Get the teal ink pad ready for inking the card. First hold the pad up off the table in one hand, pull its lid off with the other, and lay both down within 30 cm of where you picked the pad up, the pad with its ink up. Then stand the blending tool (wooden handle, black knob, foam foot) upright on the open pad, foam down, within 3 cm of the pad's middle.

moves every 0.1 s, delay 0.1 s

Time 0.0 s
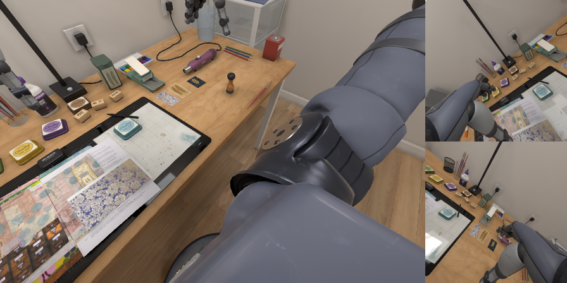C554 R493544374500600500421500562096t515488623i521606624m504606625r487607622l472604602e584517331 L416545313500600500579500438096t515512623i521394624m504394625r487393622l472396602e395512229

hold
Lm500502500
Li498500500m500519499r500511501l500502501
Li496500500m500544485r500542494l502524507
Li495500500m502556462r502564467l506554496
Lm502543456r503552447l507562468
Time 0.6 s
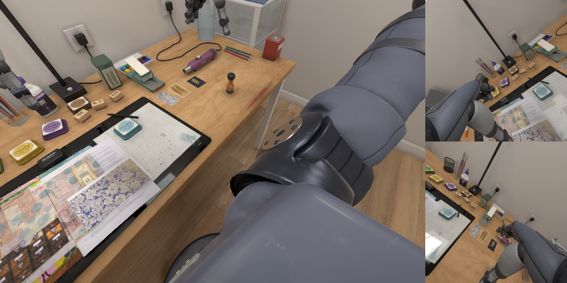C554 R493544374500600500421500562096t515488623i521606624m504606625r487607622l472604602e584517331 L416545313500600500579500438081t515512623i517394624m504437611r488435615l474421609e395512229

Li498500500m502519468r502525453l504539454
Lm501505486l502513465
Lm500501494r500500493l501500485
Lm500500495l501500497
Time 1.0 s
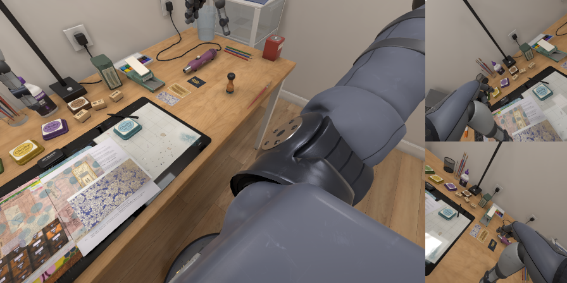C554 R493544374500600500421500562096t515488623i521606624m504606625r487607622l472604602e584517331 L416545313500600500579500438072t515512623i516395624m506457578r490460568l479461564e395512229

Rm500498500 Lr500500498l501500498
Ri498500500m500481499r500489501l500498501 Ll500500498
Ri496500500m500456485r500458494l502476507
Ri495500500m502444462r502436467l506446496 Ll500500498
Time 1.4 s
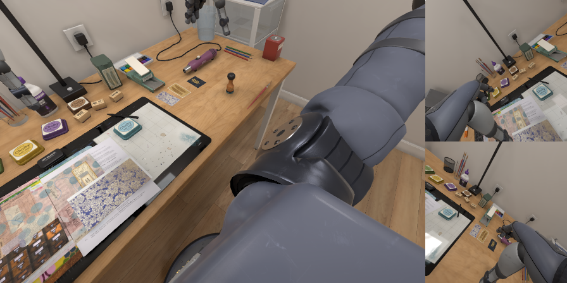C554 R493544374500600500421500562093t515488623i519606624m504586623r487592623l472599605e584517331 L416545313500600500579500438072t515512623i516395624m506456574r490460566l479461562e395512229

Rm502457456r503448447l507438468
Ri498500500m502481468r502476454l504461454
Rm501495486r501496475l502487462 Ll500500499
Rm500499493r500500493l500501484
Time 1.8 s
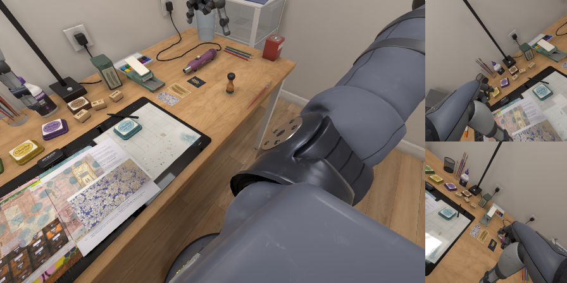C554 R493544374500600500421500562071t515488623i516605624m506544579r490540570l478539566e584517331 L416545313500600500579500438072t515512623i516395624m506456574r490460566l479461560e395512229

Rt500501500i499499500m500500495r500500496l501500495 Lt500499500i500501500
Rt500509501i499491501l501500497 L500514502504500497500t500496501i500504501
Rt500509503i500491503m500500498 L501535507509500493500t500488503i500511503m500500497r500499498l501499498
Rt501532503i501469503m500500497r500500497l500500497 L500549510512500491500t500499501i500501501m501500500r500499500l501500500
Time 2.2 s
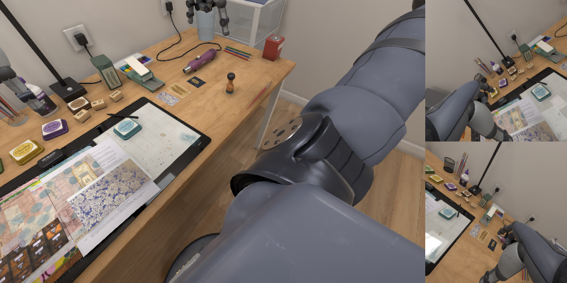C554 R493544374500600500421500562062t515494624i515598625m506544574r490540566l479539560e584517331 L416552314505600506579500438066t515508624i516399625m506456574r490460566l478461560e391517228

Rt500510502i500490502m500500499r500501500l500500499 L500552511513500490500t499500500i499500500m500500501
Rt501527500i502472499m500500498r500500498l500501498 L501550511514500489500t500504499i500496499r500500501l500500501e482539490
Rt503542488i504462486m500500497r500500497l501500498 L501548512514500489500e485540490
Rt499499497i499505496m500500502r500500501l500500501 L501547514514500489500i500499500e488542491
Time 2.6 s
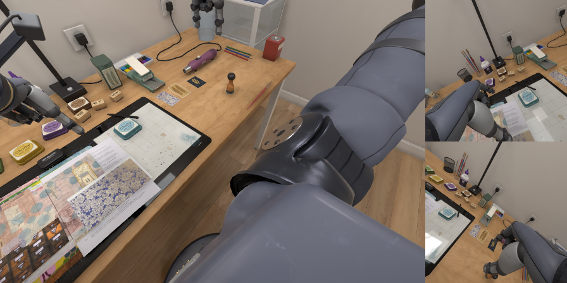C554 R493544374500600500421500562013t516526626i517563626m506544572r490540563l479539557e584517331 L417574320520595526579500438066t515508624i515398625m506456575r490460566l479461560e383535224

Rt499476499i498528499m500500502 L501546516515500489500
Rt498460503i497542504r500500502l500500502 L500543517515500489500
Rm500500501r500500501 L500542517515500489500
Rr500500501 L500531512511500492500
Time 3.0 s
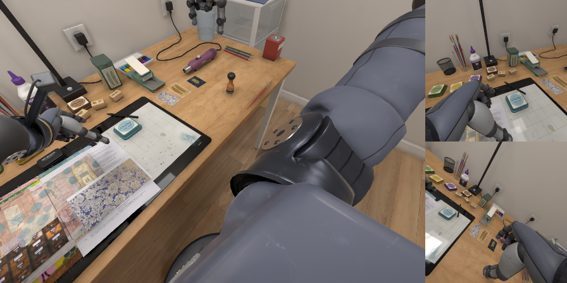C554 R493543374500600500421500562054t515500625i515594626m506544574r490540565l479539559e584517331 L418592329535582545579501438067t515509624i515398625m506456575r490460566l479461560e381555221

L500514505
L500502501502500500500
L501500500501500500500
L500500500
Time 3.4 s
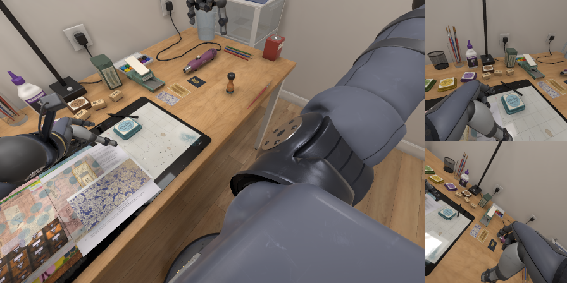C554 R493543374500600500421500562057t515497625i515596626m506543574r490540566l479539559e584517331 L418596330537579549578501438067t515509624i515398625m506456575r490460566l479461560e381560220

hold
R499500500
R499503502499500501500
R497509507497501504500
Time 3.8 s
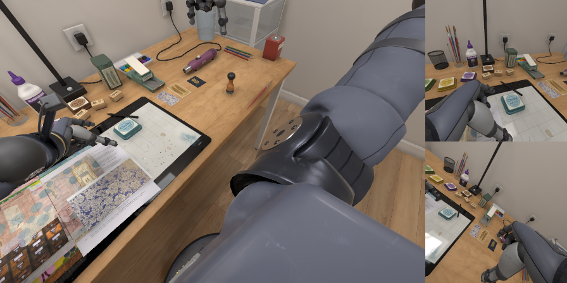C554 R493544375500600499421500562057t515497625i515596626m506543574r490540566l479539559e584518332 L418596330538579549579501438067t515509624i515398625m506456575r490460566l479461560e381560220

R493516511496502506500e499519512
R489523514494503507500e497526517
R485529516493503508500e495533520
R479535516492503510500e492538521
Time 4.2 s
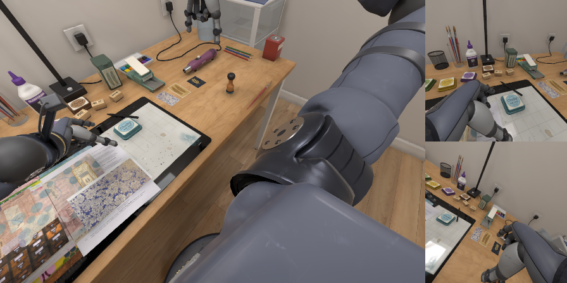C554 R488554380489599491424498565057t515497625i515596626m506543574r490540566l479539559e583529339 L418596330537579549579501438067t515509624i515398625m506456575r490460566l479461560e381560220

R472540514490503511500e488542522
R466545510489502510500e482544523
R459547505490501509500e477547522
R453548499490501509500e473547521
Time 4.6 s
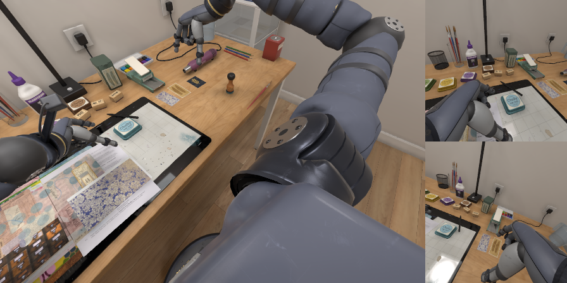C554 R473572384474594476426497567057t515497625i515596626m506543574r490540566l479539559e575549348 L418596330537579549579501438067t515509624i515398625m506456575r490460566l479461560e381560220

R449547491490500509500e469544517
R446543484491498508500e467540514
R446539478491497506500e465537511
R448534475493497506500e463531509
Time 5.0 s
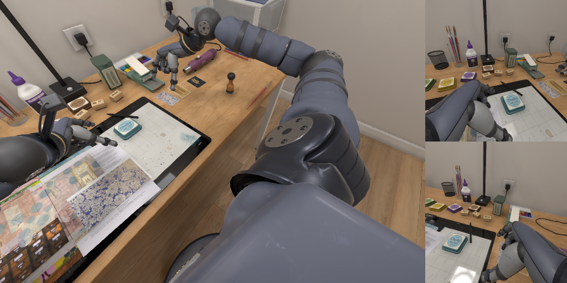C554 R450591377465585462425499566057t515497625i515596626m506543574r490540566l479539559e560567355 L418596330537579549579501438067t515509624i515398625m506456575r490460566l479461560e381560220

R453529473494497505500e467528505
R460522473495497504500e470523503
R467516476496497503500e475517502
R476511481498497502500e481511501
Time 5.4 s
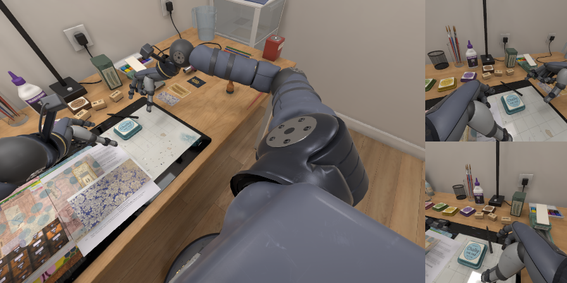C554 R431601366462580453422499562057t515497625i515596626m506543574r490540566l479539559e547577357 L418596330537579549579501438067t515509624i515398625m506456575r490460566l479461560e381560220

R485506488499498502500e489506500
R494503495
hold
hold
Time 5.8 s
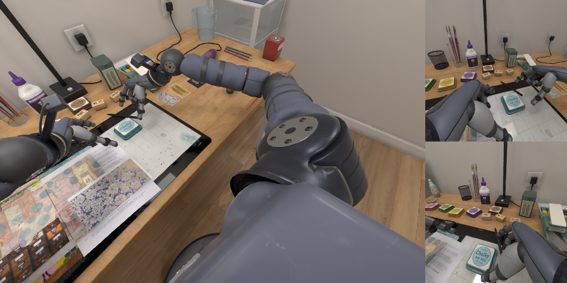C554 R427603362462579452420499561057t515497625i515596626m506543574r490540566l479539559e544579357 L418596330537579549579501438067t515509624i515398625m506456575r490460566l479461560e381560220

hold
R497508494
R494516489
R492519488
R492517489
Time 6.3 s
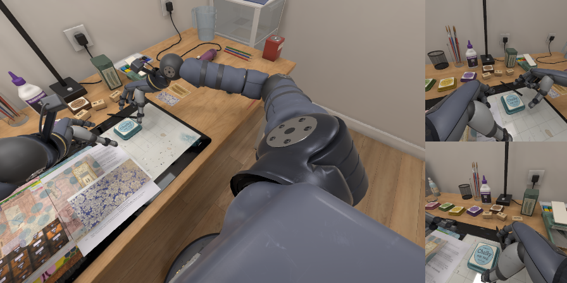C554 R426608360462579451420499561057t515497625i515596626m506543574r490540566l479539559e542581356 L418596330537579549579501438067t515509624i515398625m506456575r490460566l479461560e381560220

R494514491
R496511493
R497509495
R497508496
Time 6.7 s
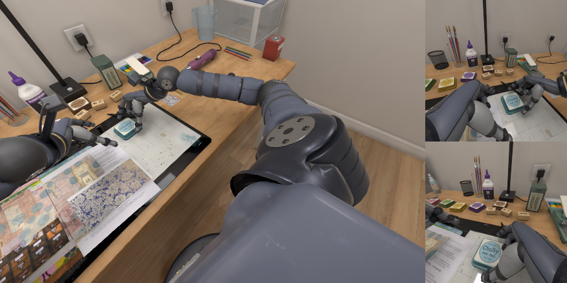C554 R423614356462579452420498561057t515497625i515596626m506543574r490540566l479539559e541584355 L418596330537579549579501438067t515509624i515398625m506456575r490460566l479461560e381560220

R498505497
R499502499
hold
Rt500503500i500498500
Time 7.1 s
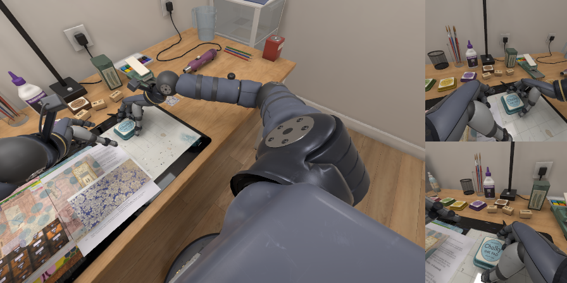C554 R422616355462579452421499561057t515497625i515596626m506543574r490540566l479539559e540585355 L418596330537579549579501438067t515509624i515398625m506456575r490460566l479461560e381560220

Rt500510500i500490500
Rt500510500
Rt500510499i500491499
Rt500499500i500501500
Rt500504500i501497500m500500498r500500498l500500499
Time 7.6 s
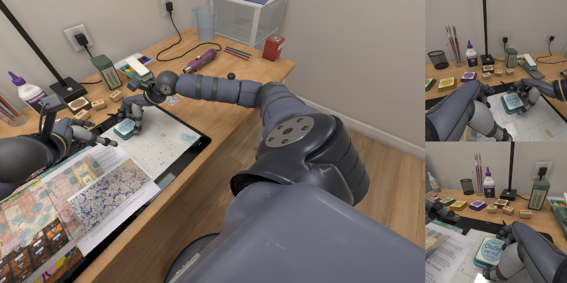C554 R422615355462579452420498561044t516506624i515586625m506543574r490540566l479539559e540585355 L418596330537579549579501438067t515509624i515398625m506456575r490460566l479461560e381560220

R500501500500500499500t500508500i501492500m500500497r500500497l500500498
Rm500500497l501500497
Ri500493500m500500497r500500497
Rt499509500i500491500m500500497l501501498
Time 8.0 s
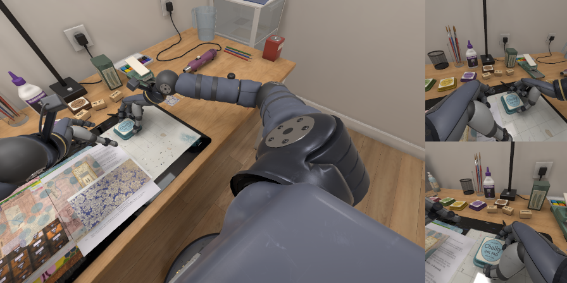C554 R422615355462579452421499561040t517509625i516584626m506544570r490540563l479539556e540585355 L418596330537579549579501438067t515509624i515398625m506456575r490460566l479461560e381560220

Rt499510499i500490499m500500497r500501497l500501498
R500500500t499511499i500489499m500500497
R500493500t499512499i500487499m500500497r500501498l500501498
R501486499t500514499i501485499r500501498l500501498
R504478495t500516499i501484499m500501498r500501498
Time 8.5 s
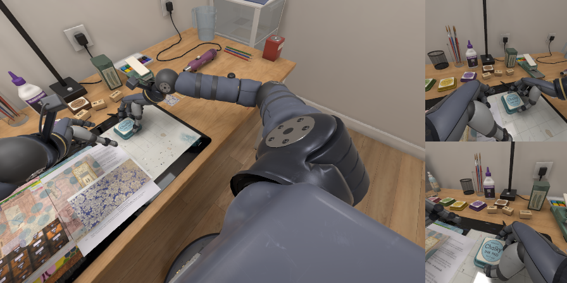C554 R423613355462579452421499561038t515510624i515583625m506544566r490541560l479541554e540584355 L418596330537579549579501438067t515509624i515398625m506456575r490460566l479461560e381560220

R508475491500501500500t501517498i501483498m500501498r500501498l500501498 L501499500
R512473489 L504499503
R515472486m500501498r499501498 L506499507500499500500
R515471485 L508500509
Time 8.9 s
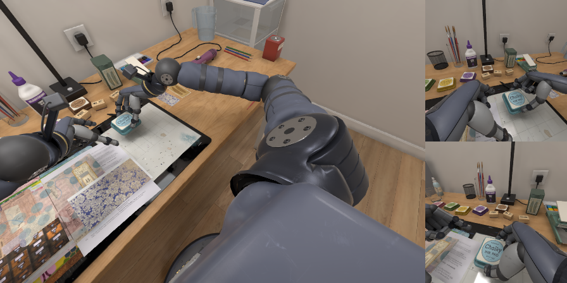C554 R427601351462579452421499562039t515510624i514583625m506545564r490542558l478542552e545579356 L420596332537579549579501438067t515509624i515398625m506456575r490460566l479461560e382560222

R514473486500500500500 L507500509500499500500e504497511
R508483491 L504500505
R503494497
L500500500
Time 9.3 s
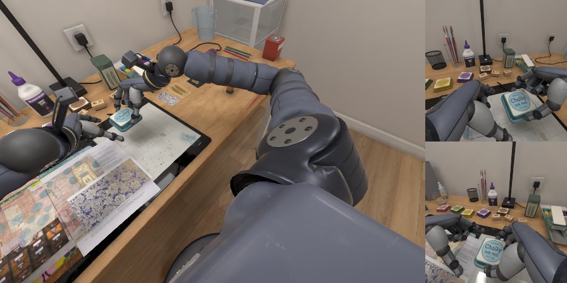C554 R431594347462579452421499562039t515510624i514583625m506545563r489543557l478542552e548576357 L421596334537579549579501439067t515509624i515398625m506456575r490460566l479461560e383559225

hold
L501500501
L506500507
L511500514
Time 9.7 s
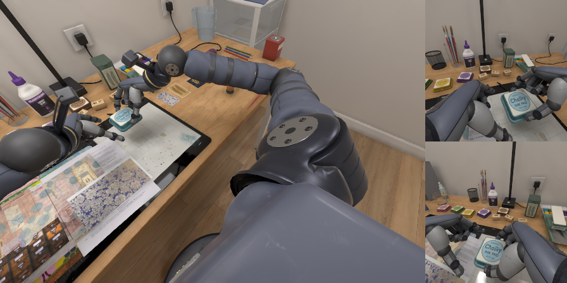C554 R431594347462579452421499562039t515510624i514583625m506545563r489543557l478542552e548575357 L423596335537579549579501439067t515509624i515398625m506456575r490460566l479461560e383559227

L512501515
L511501513
L508500510
L506499507
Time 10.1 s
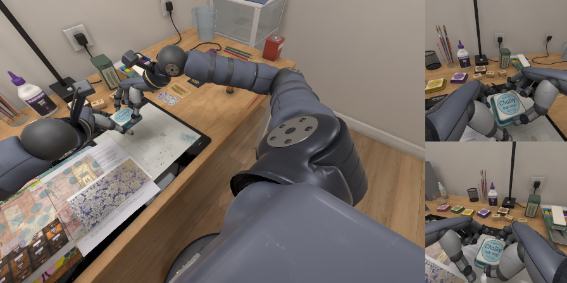C554 R431594347462579452421499562039t515510624i514583625m506545563r489543557l478542552e548575357 L427596341537579549579501439067t515509624i515398625m506456575r490460566l479461560e387560233

L503499504
hold
hold
Lt500495500i500504500
Lt500487500i500512500
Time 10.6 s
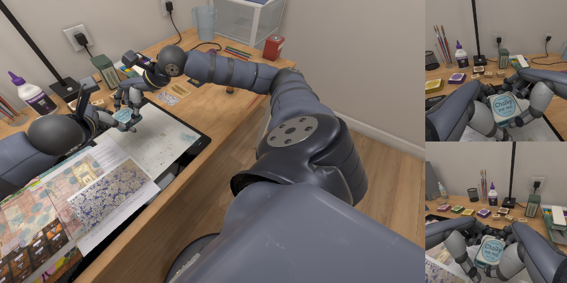C554 R431594347462579452421499562039t515510624i514583625m506545563r489543557l478542552e548576357 L428596342537579549579501439066t515509624i515398625m506456575r490460566l479461560e388560234

Li500511500
Lt500489500
Li500499500
Lt500486500i500512501m500500498r500500499l500500499
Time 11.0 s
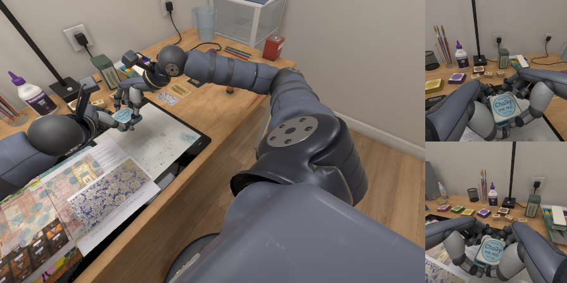C554 R431594347462579452421499562039t515510624i514583625m506545563r489543557l478542552e548576357 L428596342537579549579501439049t515497624i515409625m506456575r490460566l479461560e388560234

Lt501472498i501528499m500500497r500500497l501500497
Lt502461494i503540494
Lm500500497r500500497
Lt503461493m500500497r500500497l501500497
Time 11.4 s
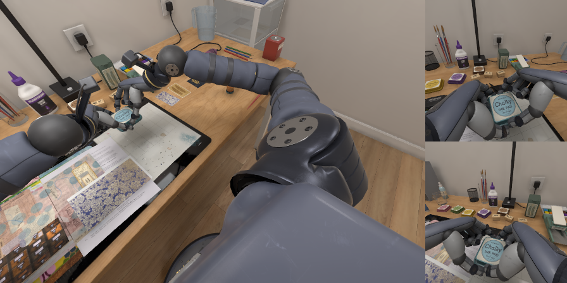C554 R431594347462579452421499562039t515510624i514583625m506545563r489543557l478542552e548576357 L428596342537579549579501439046t515495624i515411626m506456572r490460563l479461557e388560234

Lm500500497
Lm500500497r500500497
Li503538494m500500497r500499497l500500498
Rt500522497i503478497
Rt502536492i505465492m500499501 Lm500500497r500499497l500500498
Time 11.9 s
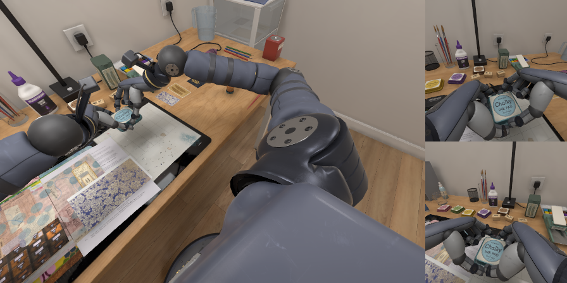C554 R431594347462579452421499562039t515510624i515583625m506545563r489543557l478542552e548576357 L428596342537579549579501439046t515494625i515411626m506456567r490459559l479461554e388560234

R500499500t503546487i506455486m500499500
R500498500t503546486i505455485 Lt502461493m500500497r500499498l500499498
R501497500t503546486i505454485m500500499l500500499
R501497501i508454485
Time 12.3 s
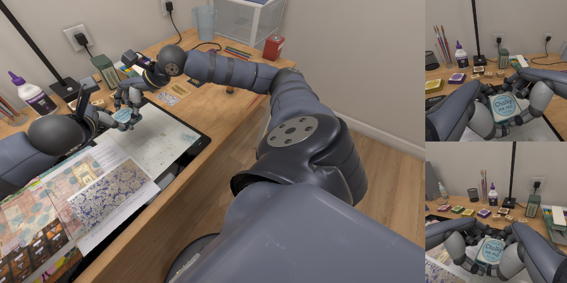C554 R431593347462579452421499561037t515512624i513583625m506544563r489543557l478542552e548575357 L428596342537579549579501439046t516494625i515411626m506456564r490458556l479460552e388560234

R501495502 L500500499m500499499r499499499l500499500
R501493502
R502492503t503543487i506455486r500500499
R502489504t503541489i506457488
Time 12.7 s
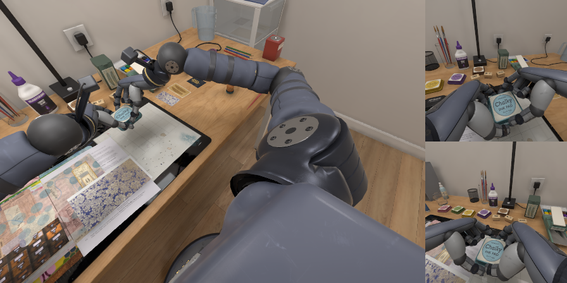C554 R432591347462579452421499562037t515512624i515583625m506545563r490543556l478542551e548575357 L428596342537579549579501439046t515494625i515411626m506455563r490458556l478459551e388560234

R502489503t502533493i503464492m500501499r500501499
R502493501t506536491i500460489
Ri506462491
Rt504535492i505465492
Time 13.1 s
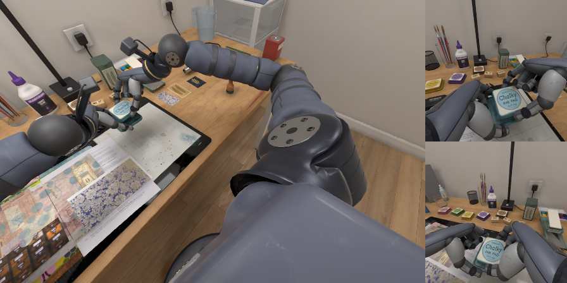C554 R433588348462579452421499562038t515512624i514583625m506546562r490543556l478542551e548573357 L428596342537579549579501439046t515494625i515411626m506455563r490458556l478459551e387560234

Ri505465492
R502501502t503534492 L500501500t502465494i503534495r500499500l500499499
R514505514501500499500t502529494i504470494 L500508500499500501500t501470496i502529497
R526510527502500499500t501525496i502474496 L500515500498500502500t501474497i502525498e502502503
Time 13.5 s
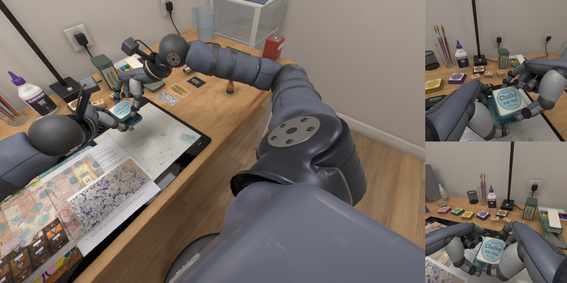C554 R435589351462580453421499562038t515512624i516583625m506546562r490543556l478542551e551572357 L428597342537579549579501439046t515494625i516410626m506455563r490457556l478458551e388561234

R530514531503500498500t501522497i501476497 L501518500498500502500t501477498i501522499e502505502
R528518528t501520497i501478497 L501518500498500502500t501480498i501520499e503506503
R521526521501500499500t502519498i501480498 L500519500498500501500t501481499i500519500e503507503
R515534515t502519498i502481498 L499519500498500501500t501483499i501518500
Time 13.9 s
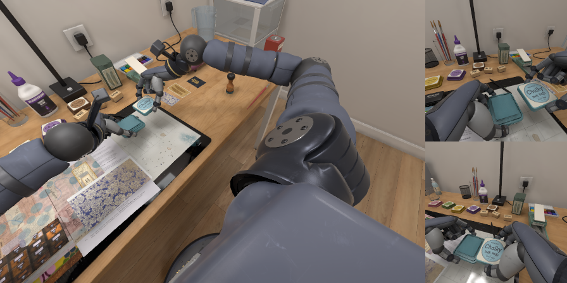C554 R446597363464582455421499561039t515511624i515583625m506546562r490543556l478542551e562567354 L428605342534582546579501439047t515494624i515410626m506455563r490457556l478458550e389563236

R510539510t502518498 L500519500498500502500t501484499i501517500
R506539507i501482498 L500518500498500502500i501516500
R503530503t501518498i501483498 L500516500t501484500
R501519501501501500500t501517498e499501500 L500513500t501485500
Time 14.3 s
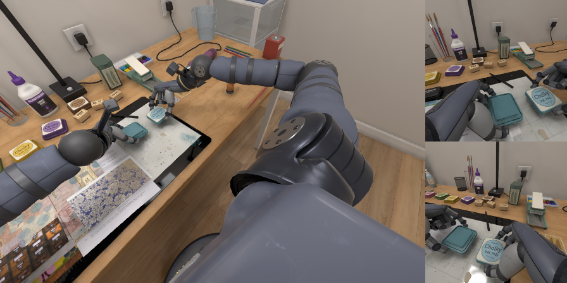C554 R449613366464582455421499561039t515510624i515583625m506546562r490543556l478542551e564569352 L428613342533584544579501439047t515494624i515409626m506455563r490457556l478458550e390567236

R500509500 L500508499
R500503500 L500504499
hold
Ri501484498
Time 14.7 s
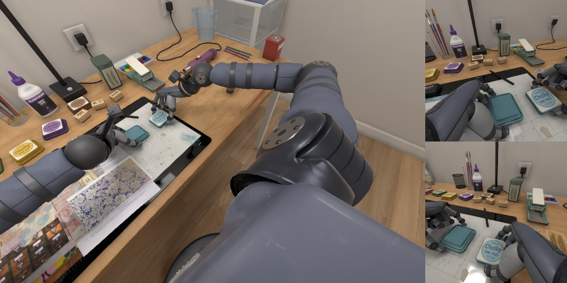C554 R450616366464582456422499562039t515510624i515583625m506546562r490543556l478542551e564569353 L428616342533584544579501439047t515495624i515410626m506455563r490457556l478458550e391569236

Li501515500
R500500499
Rt501512499i501488499 Lt501488500i501511500
Rt500504500i500496500 Lt500496500i500504500
Rt500499500i500501500 L500500500t500501500i500499500
Rt500498500i500502500 Lt500502500i500498500
Rt500497500i500503500 Lt500503500i500497500
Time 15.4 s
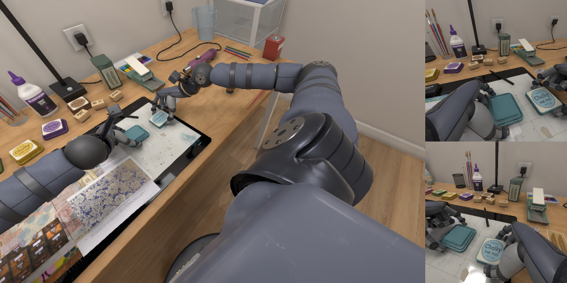C554 R450616366464582456422499562042t515509624i515585625m506546562r490543556l478542551e564569353 L428616342533584544579501439050t515497624i515408625m506455563r490457556l478458550e391569236

Rt500496500i500504500 Lt500504500i500496500
Rt500491500i500508500m500499505r500498504l501498504 Lt500511500i500491500m500501505r500502503l501502503
Rt500493500m500499506r500499503l500499503 Li500493500m500501506r500501503l500501503
Rm500498508r500498506l501498506 Lm500500507r500502507l501502506
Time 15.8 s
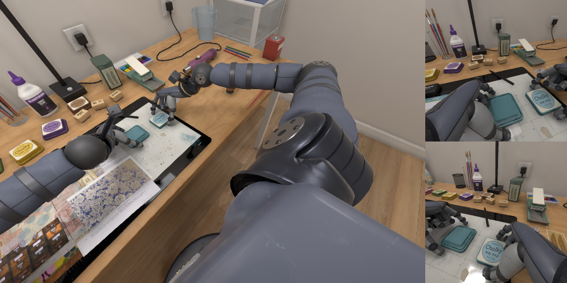C554 R450616366464582456422499562052t515501624i515592625m506545566r490542559l478540553e564569353 L428616342533584544579501439064t515507625i515399625m506456567r490458558l478459553e391569236

Rm500499507r500499503 Lm500500506r500501503l500501503
R501499501t499498500i500502500r501497504l500500502 L499498499t500502500i500499500m500500505r500500502l501502503
R504493505m500500504r500498503l500500502 L496492494r500500502l501501503
R508484510t500499500r500499503 L491485488m500500502e490487489
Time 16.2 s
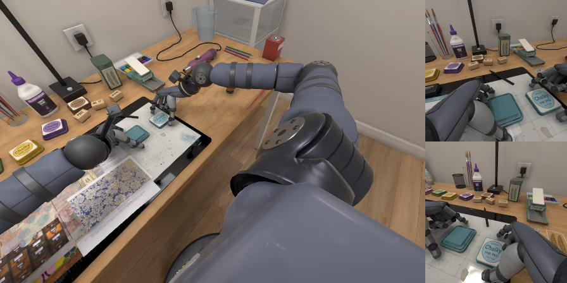C554 R450615367464582456422499562055t515499624i515595625m506543573r490539563l478540557e564568352 L427614341533584544579501439067t515510624i515399625m506456573r490459562l478461557e390568235

R511472513 L487479476
R512464515l501500502 L485475466499500500500r500500502l500500501
R513460516r500501501 L484474461
R512462515 L485476463e483483464
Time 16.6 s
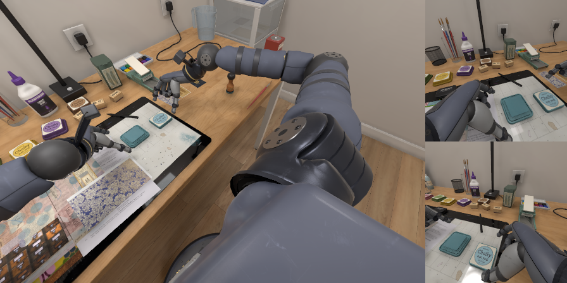C554 R455600373463582456422498562056t515499624i515595625m506543574r490540565l479539559e568561352 L421604328532584544579501439067t515509624i515399625m506456574r490459565l478461559e382561223

R508476510 L491486477500500500500r500501501e490487477
L497495492e497496492
Le499500498
hold
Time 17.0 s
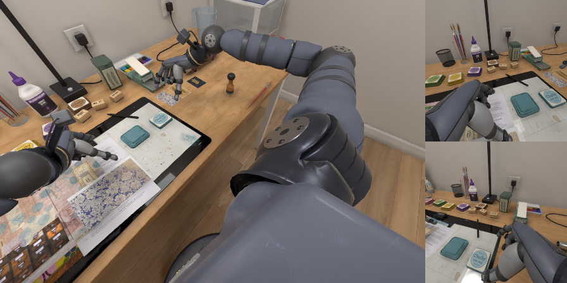C554 R457595376464582456422499562056t515499624i515595625m506543574r490540566l479540559e568559352 L419601322532584544579501439067t515510624i515399625m506456574r490460566l478461559e380559217

hold
hold
L500500500
R499500499
hold
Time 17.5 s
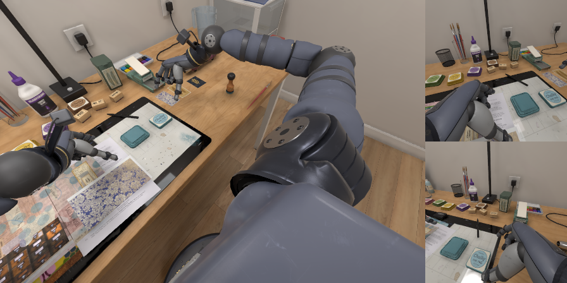C554 R457595376464582456422499562056t515499624i515595625m506543574r490540566l479540559e568560352 L419601322532584544579501439067t515510624i515399625m506456574r490460566l478461559e380559217

hold
hold
Rt500499500i501501500m500500501
Rt500497500i503503500m500501511
Rt500493500i506507500m499511532
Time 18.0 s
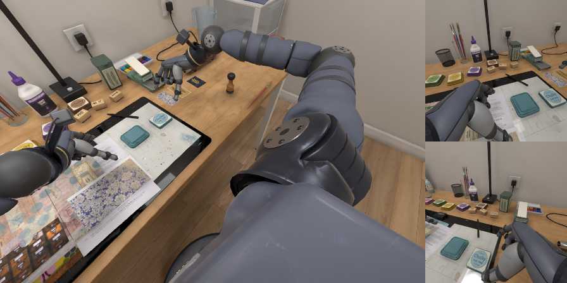C554 R457595375464582456422499562056t515498624i515596625m506543575r490540566l479540559e568560352 L419601322532584544579501439067t515510624i515399625m506456574r490460566l478461559e380559217

Rt500491499i507509499m499539547
Rt500492498i506507499m500559538
Rt500496499m501548519
Rm501530503
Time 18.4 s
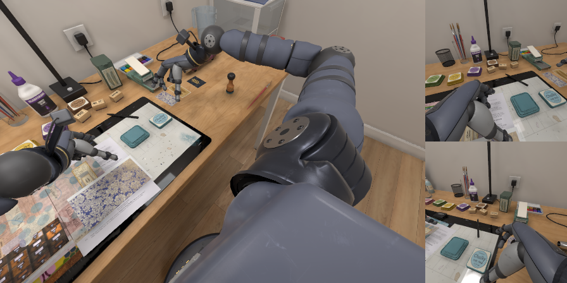C554 R457594375464582456422499562093t515489623i523605624m505588625r490540566l479540559e568560352 L419601322532584544579501439067t515510624i515399625m506456574r490460566l478461559e380559217

hold
hold
hold
R520498511500502499500t500501500i500499500m500499500 L496496491
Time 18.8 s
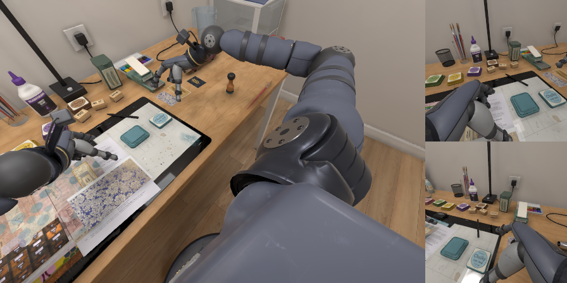C554 R457594375464582456422499562096t515488623i524606624m506606625r490540566l479540559e568560352 L419601322532584544579501439067t515510624i515399625m506456574r490460566l478461559e380559217

R540496521501504498500t500506502i500497501m500497500r500500499l500500499 L493492481
R548495525501506498500t500503501r500500501l500499500 L492490477
R547495524501506499500t500508501i500493501m500492500 L492491479
R546496526501506499500t500505500i500489500m500489500r500500501 L494495487
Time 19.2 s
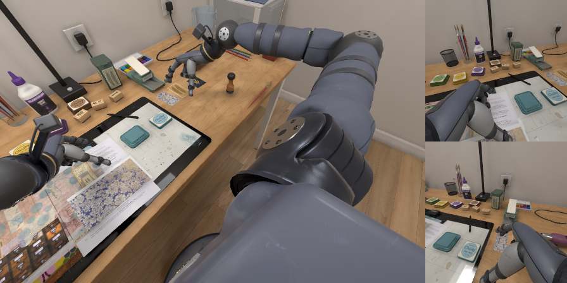C554 R473593384463583459426500567096t515492624i524603625m506603625r490540566l479539559e578543346 L416598315532584544579501439067t515510624i515399625m506456574r490460566l478461559e377557209

R546497526501505498500t500508500i500488500m500488500
R547497526501505498500t500508500i500493500m500495500
R547496525501505498500t500506501i500500501m500498500r500500499
R546496524501506498500t500502500i500497500m500497500
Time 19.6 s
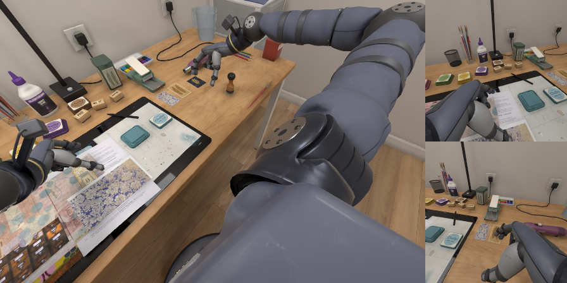C554 R493592396461585464432500573075t515502625i523591626m506592625r490540566l479539560e583534339 L415597313532584544579501439067t515510624i515399625m506456574r490460566l478461559e377557207

R546496524501506498500t500507500i500491500m500491500
R546496525502505498500t500509499i500492499m500488500
R543497523501505498500t500509500i500491500m500490500
R527498514t500503500i500496500
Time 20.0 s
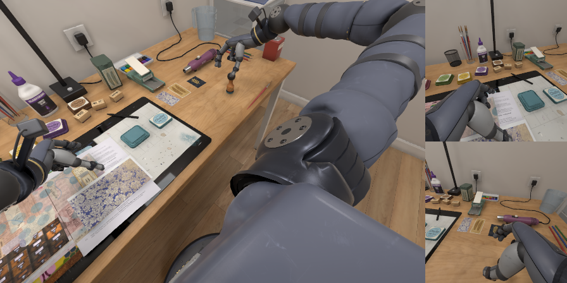C554 R513590407460586469438500578058t515509625i523583625m506582625r490540566l479539559e586532336 L415597313532584544579501439067t515510624i515399625m506456574r490460566l478461559e377557207

R509499505t500504500i500496500
hold
Rt500503500
Rt500503500i500497500m500497500
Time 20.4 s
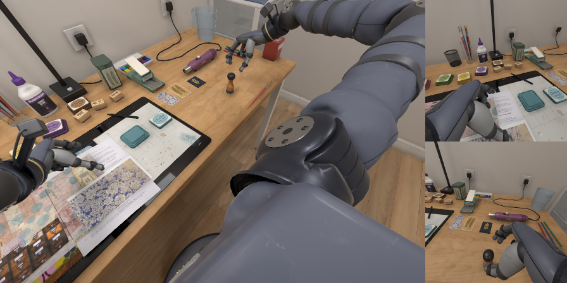C554 R518590409460587469439500580050t515514625i523579625m506579625r490540566l479539559e586533336 L415597313532584544579501439067t515510624i515399625m506456574r490460566l478461559e377557207

Rt500501500i500499500m501500500
R499507499
R498518497e501507501
R497526497e501512502
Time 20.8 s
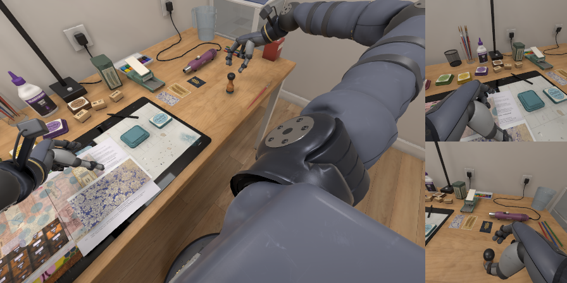C554 R517593409461587469439501579048t515515625i523578626m507579625r490540566l479539559e587534336 L415597313532584544579501439067t515510624i515399625m506456574r490460566l478461559e377557207

R497528497
R496524497
R495518495
R495511496
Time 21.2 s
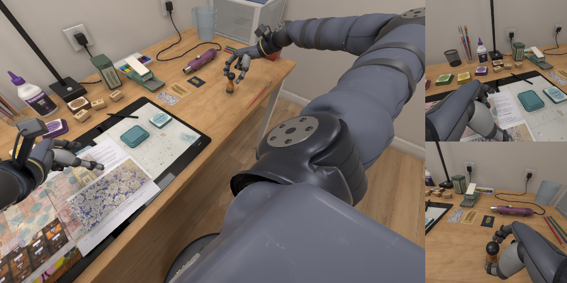C554 R516603407460586469439501579048t515515625i523578626m507579625r490540566l479539559e586537338 L415597313532584544579501439067t515510624i515399625m506456574r490460566l478461559e377556207

hold
hold
Rt500504500i500496500m500495500
Rt500505500i500495500
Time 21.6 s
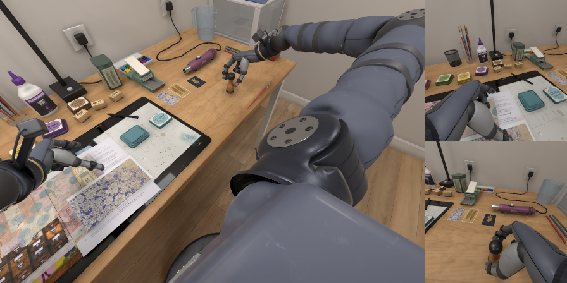C554 R515605407460587469439501579047t515516625i523577626m507578625r490540566l479539559e586538338 L415597313532584544579501439067t515510624i515399625m506456574r490460566l478461559e377556207

Ri500495500m500495500
Rt500504500i500495500m500495500
Rt500504500i500495500m500495500
Rt500504500i500495500m500495500
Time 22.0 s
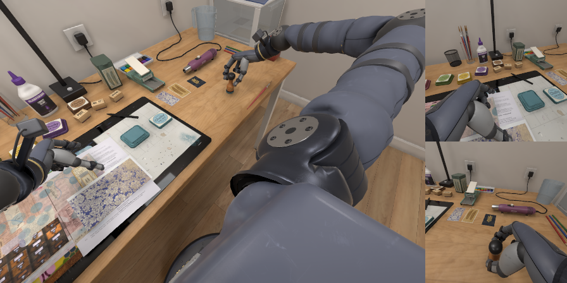C554 R515605407461587469439501579035t515521625i523570626m507571625r490540566l479539559e586538338 L415597313532584544579501439067t515510624i515399625m506456574r490460566l478461559e377557207

Rt500505500i500495500m500495500
Rt500505500i500495500m500495500
Rt500505500i500495500m500495500
Rt500505500i500494500m500494500
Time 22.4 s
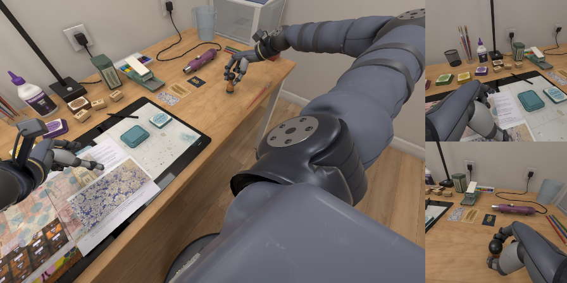C554 R515605407461587469439501579023t515527625i523564626m507565625r490540566l479539559e586538338 L415597313532584544579501439067t515510624i515399625m506456574r490460566l478461559e377557207

Rt500505500i500494500m500494500
Rt499505500i500494500m500494500
Rt499505500i500494500m500494500
Rt500503499i500498499m500498499
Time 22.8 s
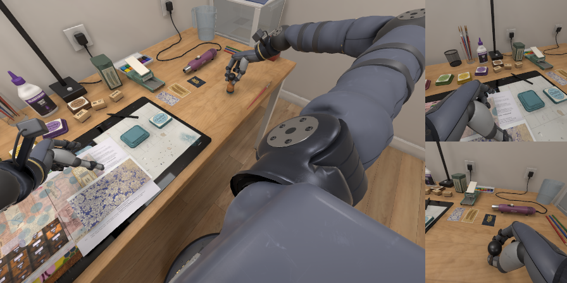C554 R515605407461587469439501579014t515530625i524559626m507559626r490540566l479539559e586538338 L415597313532584544579501439067t515510624i515399625m506456574r490460566l478461559e377557207

Rt501509497i499496498m499497498r500500499l500501499
Rt502516495i499494497m499495497r500500497l501500497
Rt502516495i499494498m499494497
Ri499494498m500493497r500500497l501501497
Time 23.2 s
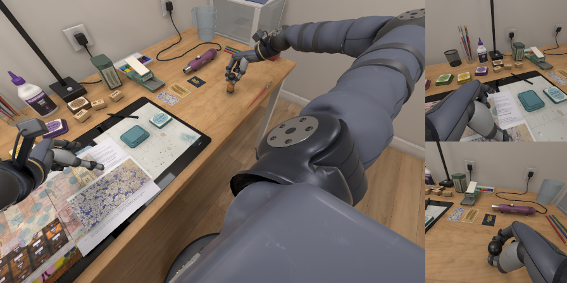C554 R515605407461587469439501579012t515532624i524557625m506559625r490540563l479539557e586538338 L415597313532584544579501439067t515510624i515399625m506456574r490460566l478461559e377557207

Rr500500497l501501497
hold
Rr500500497l500500498
hold
Rm499493497r500501497l500500498
hold
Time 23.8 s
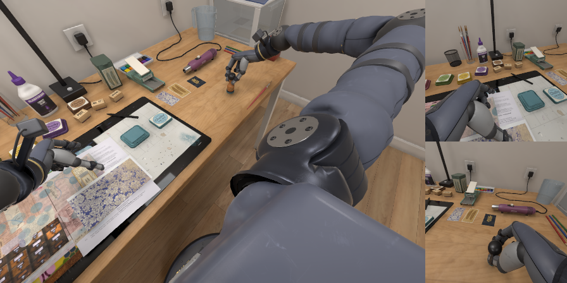C554 R515605407461587469439501579011t516532624i524557625m507559625r490540558l479540553e586538338 L415597313532584544579501439067t515510624i515399625m506456574r490460566l478461559e377557207

hold
Rr499501498l500501499
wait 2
R499491499r500502499l500501499
R496480498501499500500
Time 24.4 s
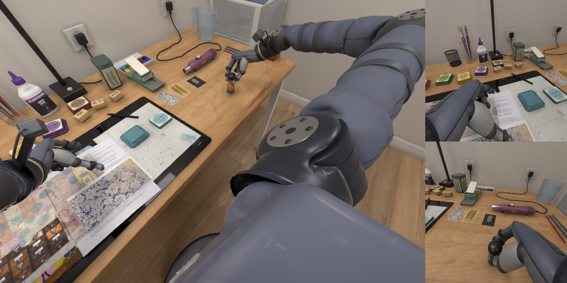C554 R515604407461587469439501579011t516532624i524557625m506559625r490541556l478541552e586537338 L415597313532584544579501439067t515510624i515399625m506456574r490460566l478461559e377557207

R489472492500497500500
R481469486499495500500
R473475480499495499500
R466484476500495499500
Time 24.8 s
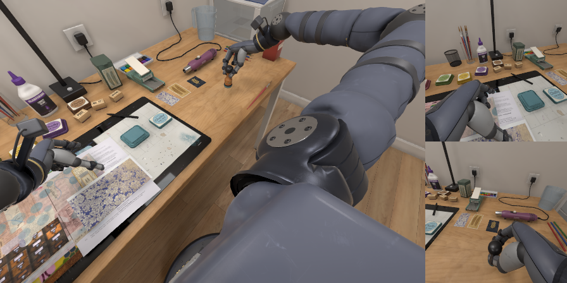C554 R509593403462587467435501576011t516532624i524557625m506559625r490543556l478542551e586534336 L415597313532584544579501439067t515510624i515399625m506456574r490460566l478461559e377557207

R460492472500495500500
R456497470500495501500
R455500469499495500500
R455500469499496500500
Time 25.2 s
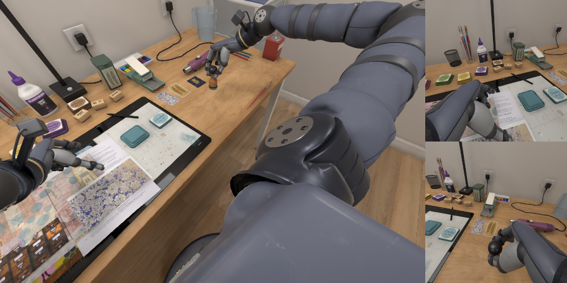C554 R492590390465587465430501571011t516532624i524557625m506559625r490543556l478542551e584535339 L415597313532584544579501439067t515510624i515399625m506456574r490460566l478461559e377557207

R456500469500496500500
R456500468500495500500
R455500468499495500500t500514496
R455500469499496500500
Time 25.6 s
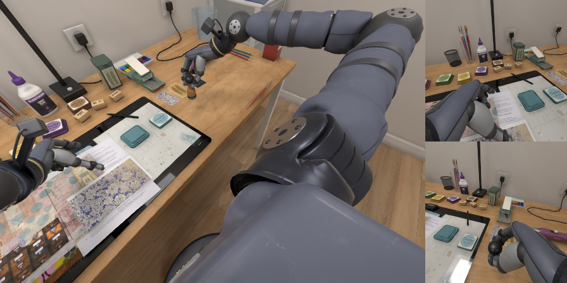C554 R472590376469587462425502566011t516532624i524557625m506559625r490543556l478542551e577545347 L415597313532584544579501439067t515510624i515399625m506456574r490460566l478461559e377557207

R456500469500496500500
R456499469500496500500
R455499469500496500500
R456501469500496500500
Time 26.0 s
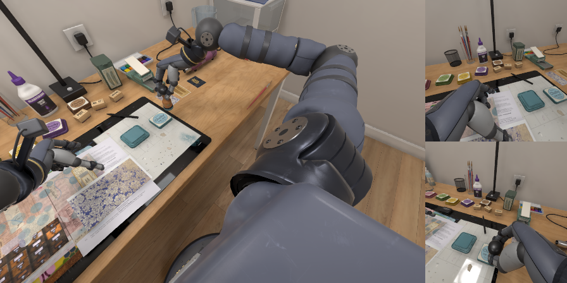C554 R453590363471587459421503561011t516532624i524557625m506559625r490543556l478542551e562566354 L415597313532584544579501439067t515510624i515399625m506456574r490460566l478461559e377556207

R459504471500496500500
R463507473
R467511476500499500500
R472512479
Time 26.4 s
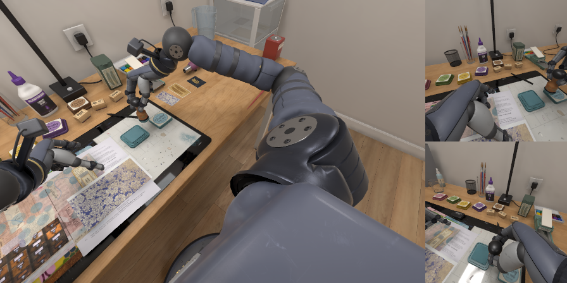C554 R436592350474587458418503558011t516532624i524557625m506559625r490543556l478542551e544578357 L415597313532584544579501439067t515510624i515399625m506456574r490460566l478461559e377556207

R484508488
R495502496
hold
R501500500
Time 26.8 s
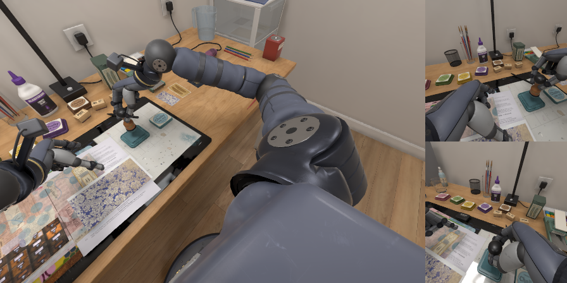C554 R430595346474587458418503558011t516532624i524557625m506559625r490543556l478542551e539580357 L415597313532584544579501439067t515510624i515399625m506456574r490460566l478461559e377557207

hold
hold
R500505500t499514496
R500510500
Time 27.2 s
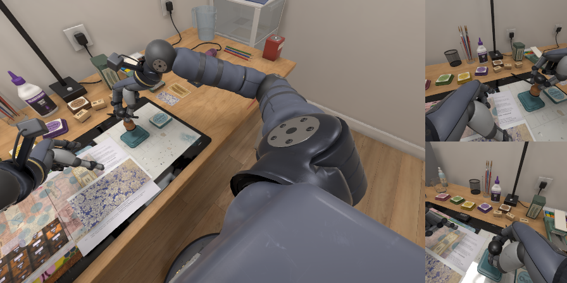C554 R430595346474587458418503558011t516532624i524557625m506559625r490543556l478542551e539581357 L415597313532584544579501439067t515510624i515399625m506456574r490460566l478461559e377557207

R500511500
R500508500
R500506500
R501504500
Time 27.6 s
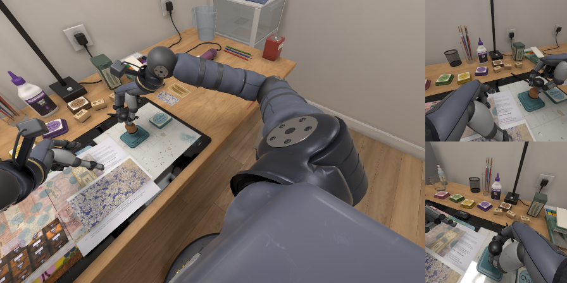C554 R430599346474587458418503558011t515532624i524557625m506559625r490543556l478542551e540582356 L415597313532584544579501439067t515510624i515399625m506456574r490460566l478461559e377557207

R501502500
hold
hold
Rt500507498i500497499m500496498
Rt499500500i500499500m500499500
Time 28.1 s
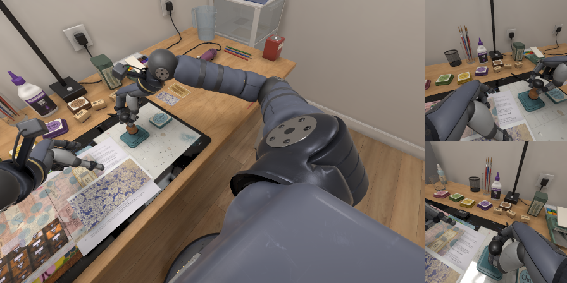C554 R430600346474587458418503558011t515532624i524557625m506559625r490543556l478542551e540582356 L415597313532584544579501439067t515510624i515399625m506456574r490460566l478461559e377557207

Rt500498500i500502500m500502500
Rt500498500i500503500m500503500
Rt500497500i500504500m500504500
Rt500493500i500510500m500509500r500499502l500499501
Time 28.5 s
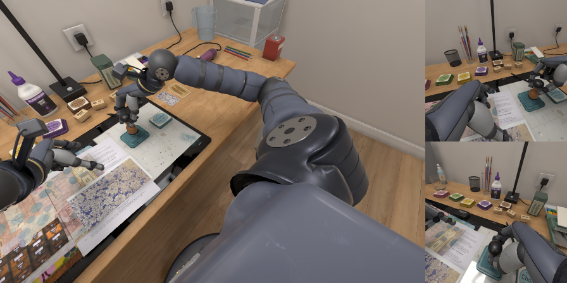C554 R430600346474587458418503558017t515529624i524560625m506562625r490543556l478542551e541582356 L415597313532584544579501439067t515510624i515399625m506456574r490460566l478461559e377557207

Rt500490500i500514500m500513500r500497503l501497503
Rr500499505l501498505
Rr500499503
Ri500503500r500501505l500500502
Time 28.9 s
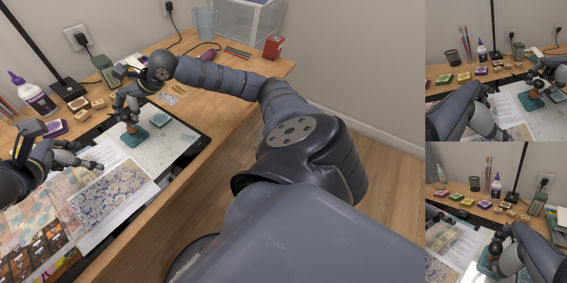C554 R430600346474587458418503558039t515519624i524573625m506574625r490541560l479539555e540582356 L415597313532584544579501439067t515510624i515399625m506456574r490460566l478461559e377557207

Rr500499505l500501503
Rr500499505
R502499504t500497500i500503500m500503500l500500503
R505497511
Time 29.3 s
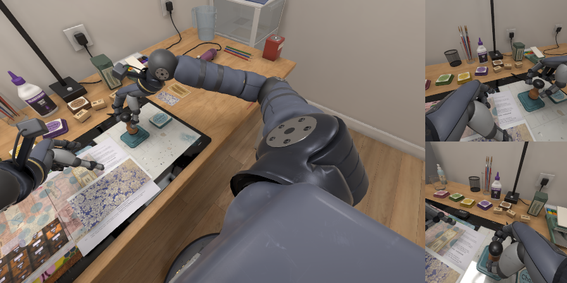C554 R431600347474587458418503558042t515518624i524575625m506575625r490540566l478540558e541582356 L415597313532584544579501439067t515510624i515399625m506456574r490460566l478461559e377557207

R508494516t500495500i500505500m500506500
R510493517m500504500
R515487518t500494500i500505500m500505500l501500501
R521478519
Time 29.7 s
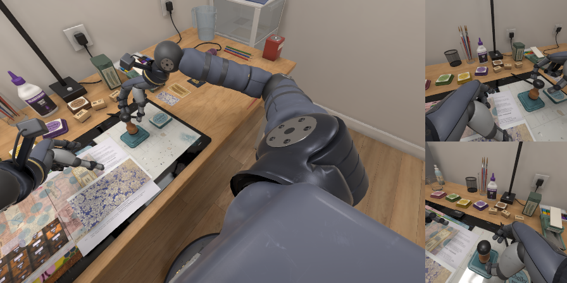C554 R435597354474587458418503558052t515513624i524580625m506581625r490540566l478539559e545578356 L415597313532584544579501439067t515510624i515399625m506456574r490460566l478461559e377557207

R525471519t500494500i500505500m500505500
R527468519
R521475514
R510488506
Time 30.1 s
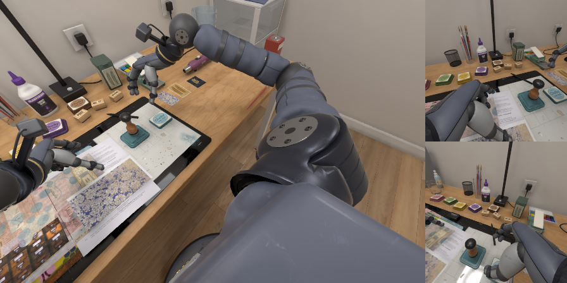C554 R445584362473587458418503558062t514508624i524585625m506585625r490540566l479539560e553570357 L415597313532584544579501439067t515510624i515399625m506456574r490460566l478461559e377557207

hold
hold
hold
R500500500
Le500495501
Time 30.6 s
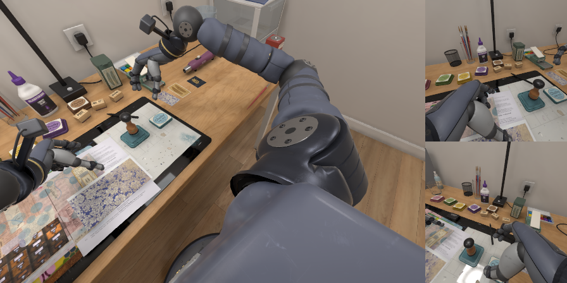C554 R446584362474587458418503558063t514508624i524585625m506586625r490540566l479539560e554570357 L415597313532584544579501439067t515510624i515399625m506456574r490460566l478461559e377557207

hold
hold
hold
hold
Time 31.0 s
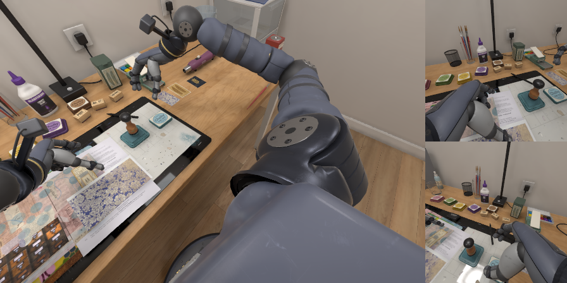C554 R446584362474587458418503558063t514508624i524585625m506586625r490540566l479539560e553570357 L415597313532584544579501439067t515510624i515399625m506456574r490460566l478461559e377555207

hold
hold
hold
hold
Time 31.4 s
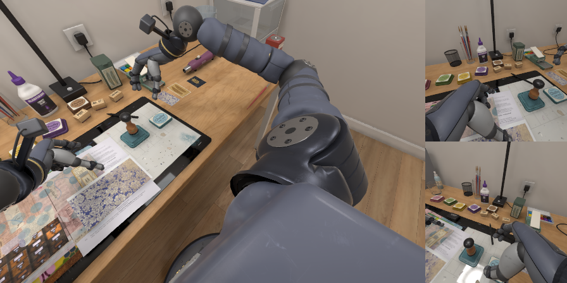C554 R446584362474587458418503558063t514508624i524585625m506586625r490540566l479539560e553570357 L415597313532584544579501439067t515510624i515399625m506456574r490460566l478461559e377555207

hold
hold
hold
hold
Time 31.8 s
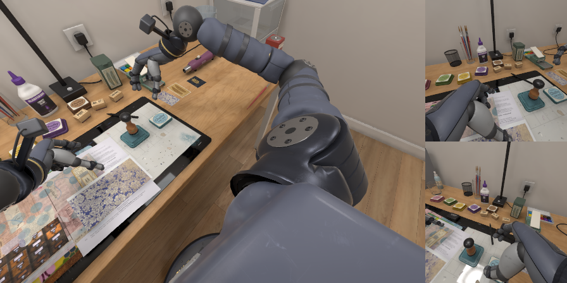C554 R446584362474587458418503558063t514508624i524585625m506586625r490540566l479539560e553570357 L415597313532584544579501439067t515510624i515399625m506456574r490460566l478461559e377555207

done
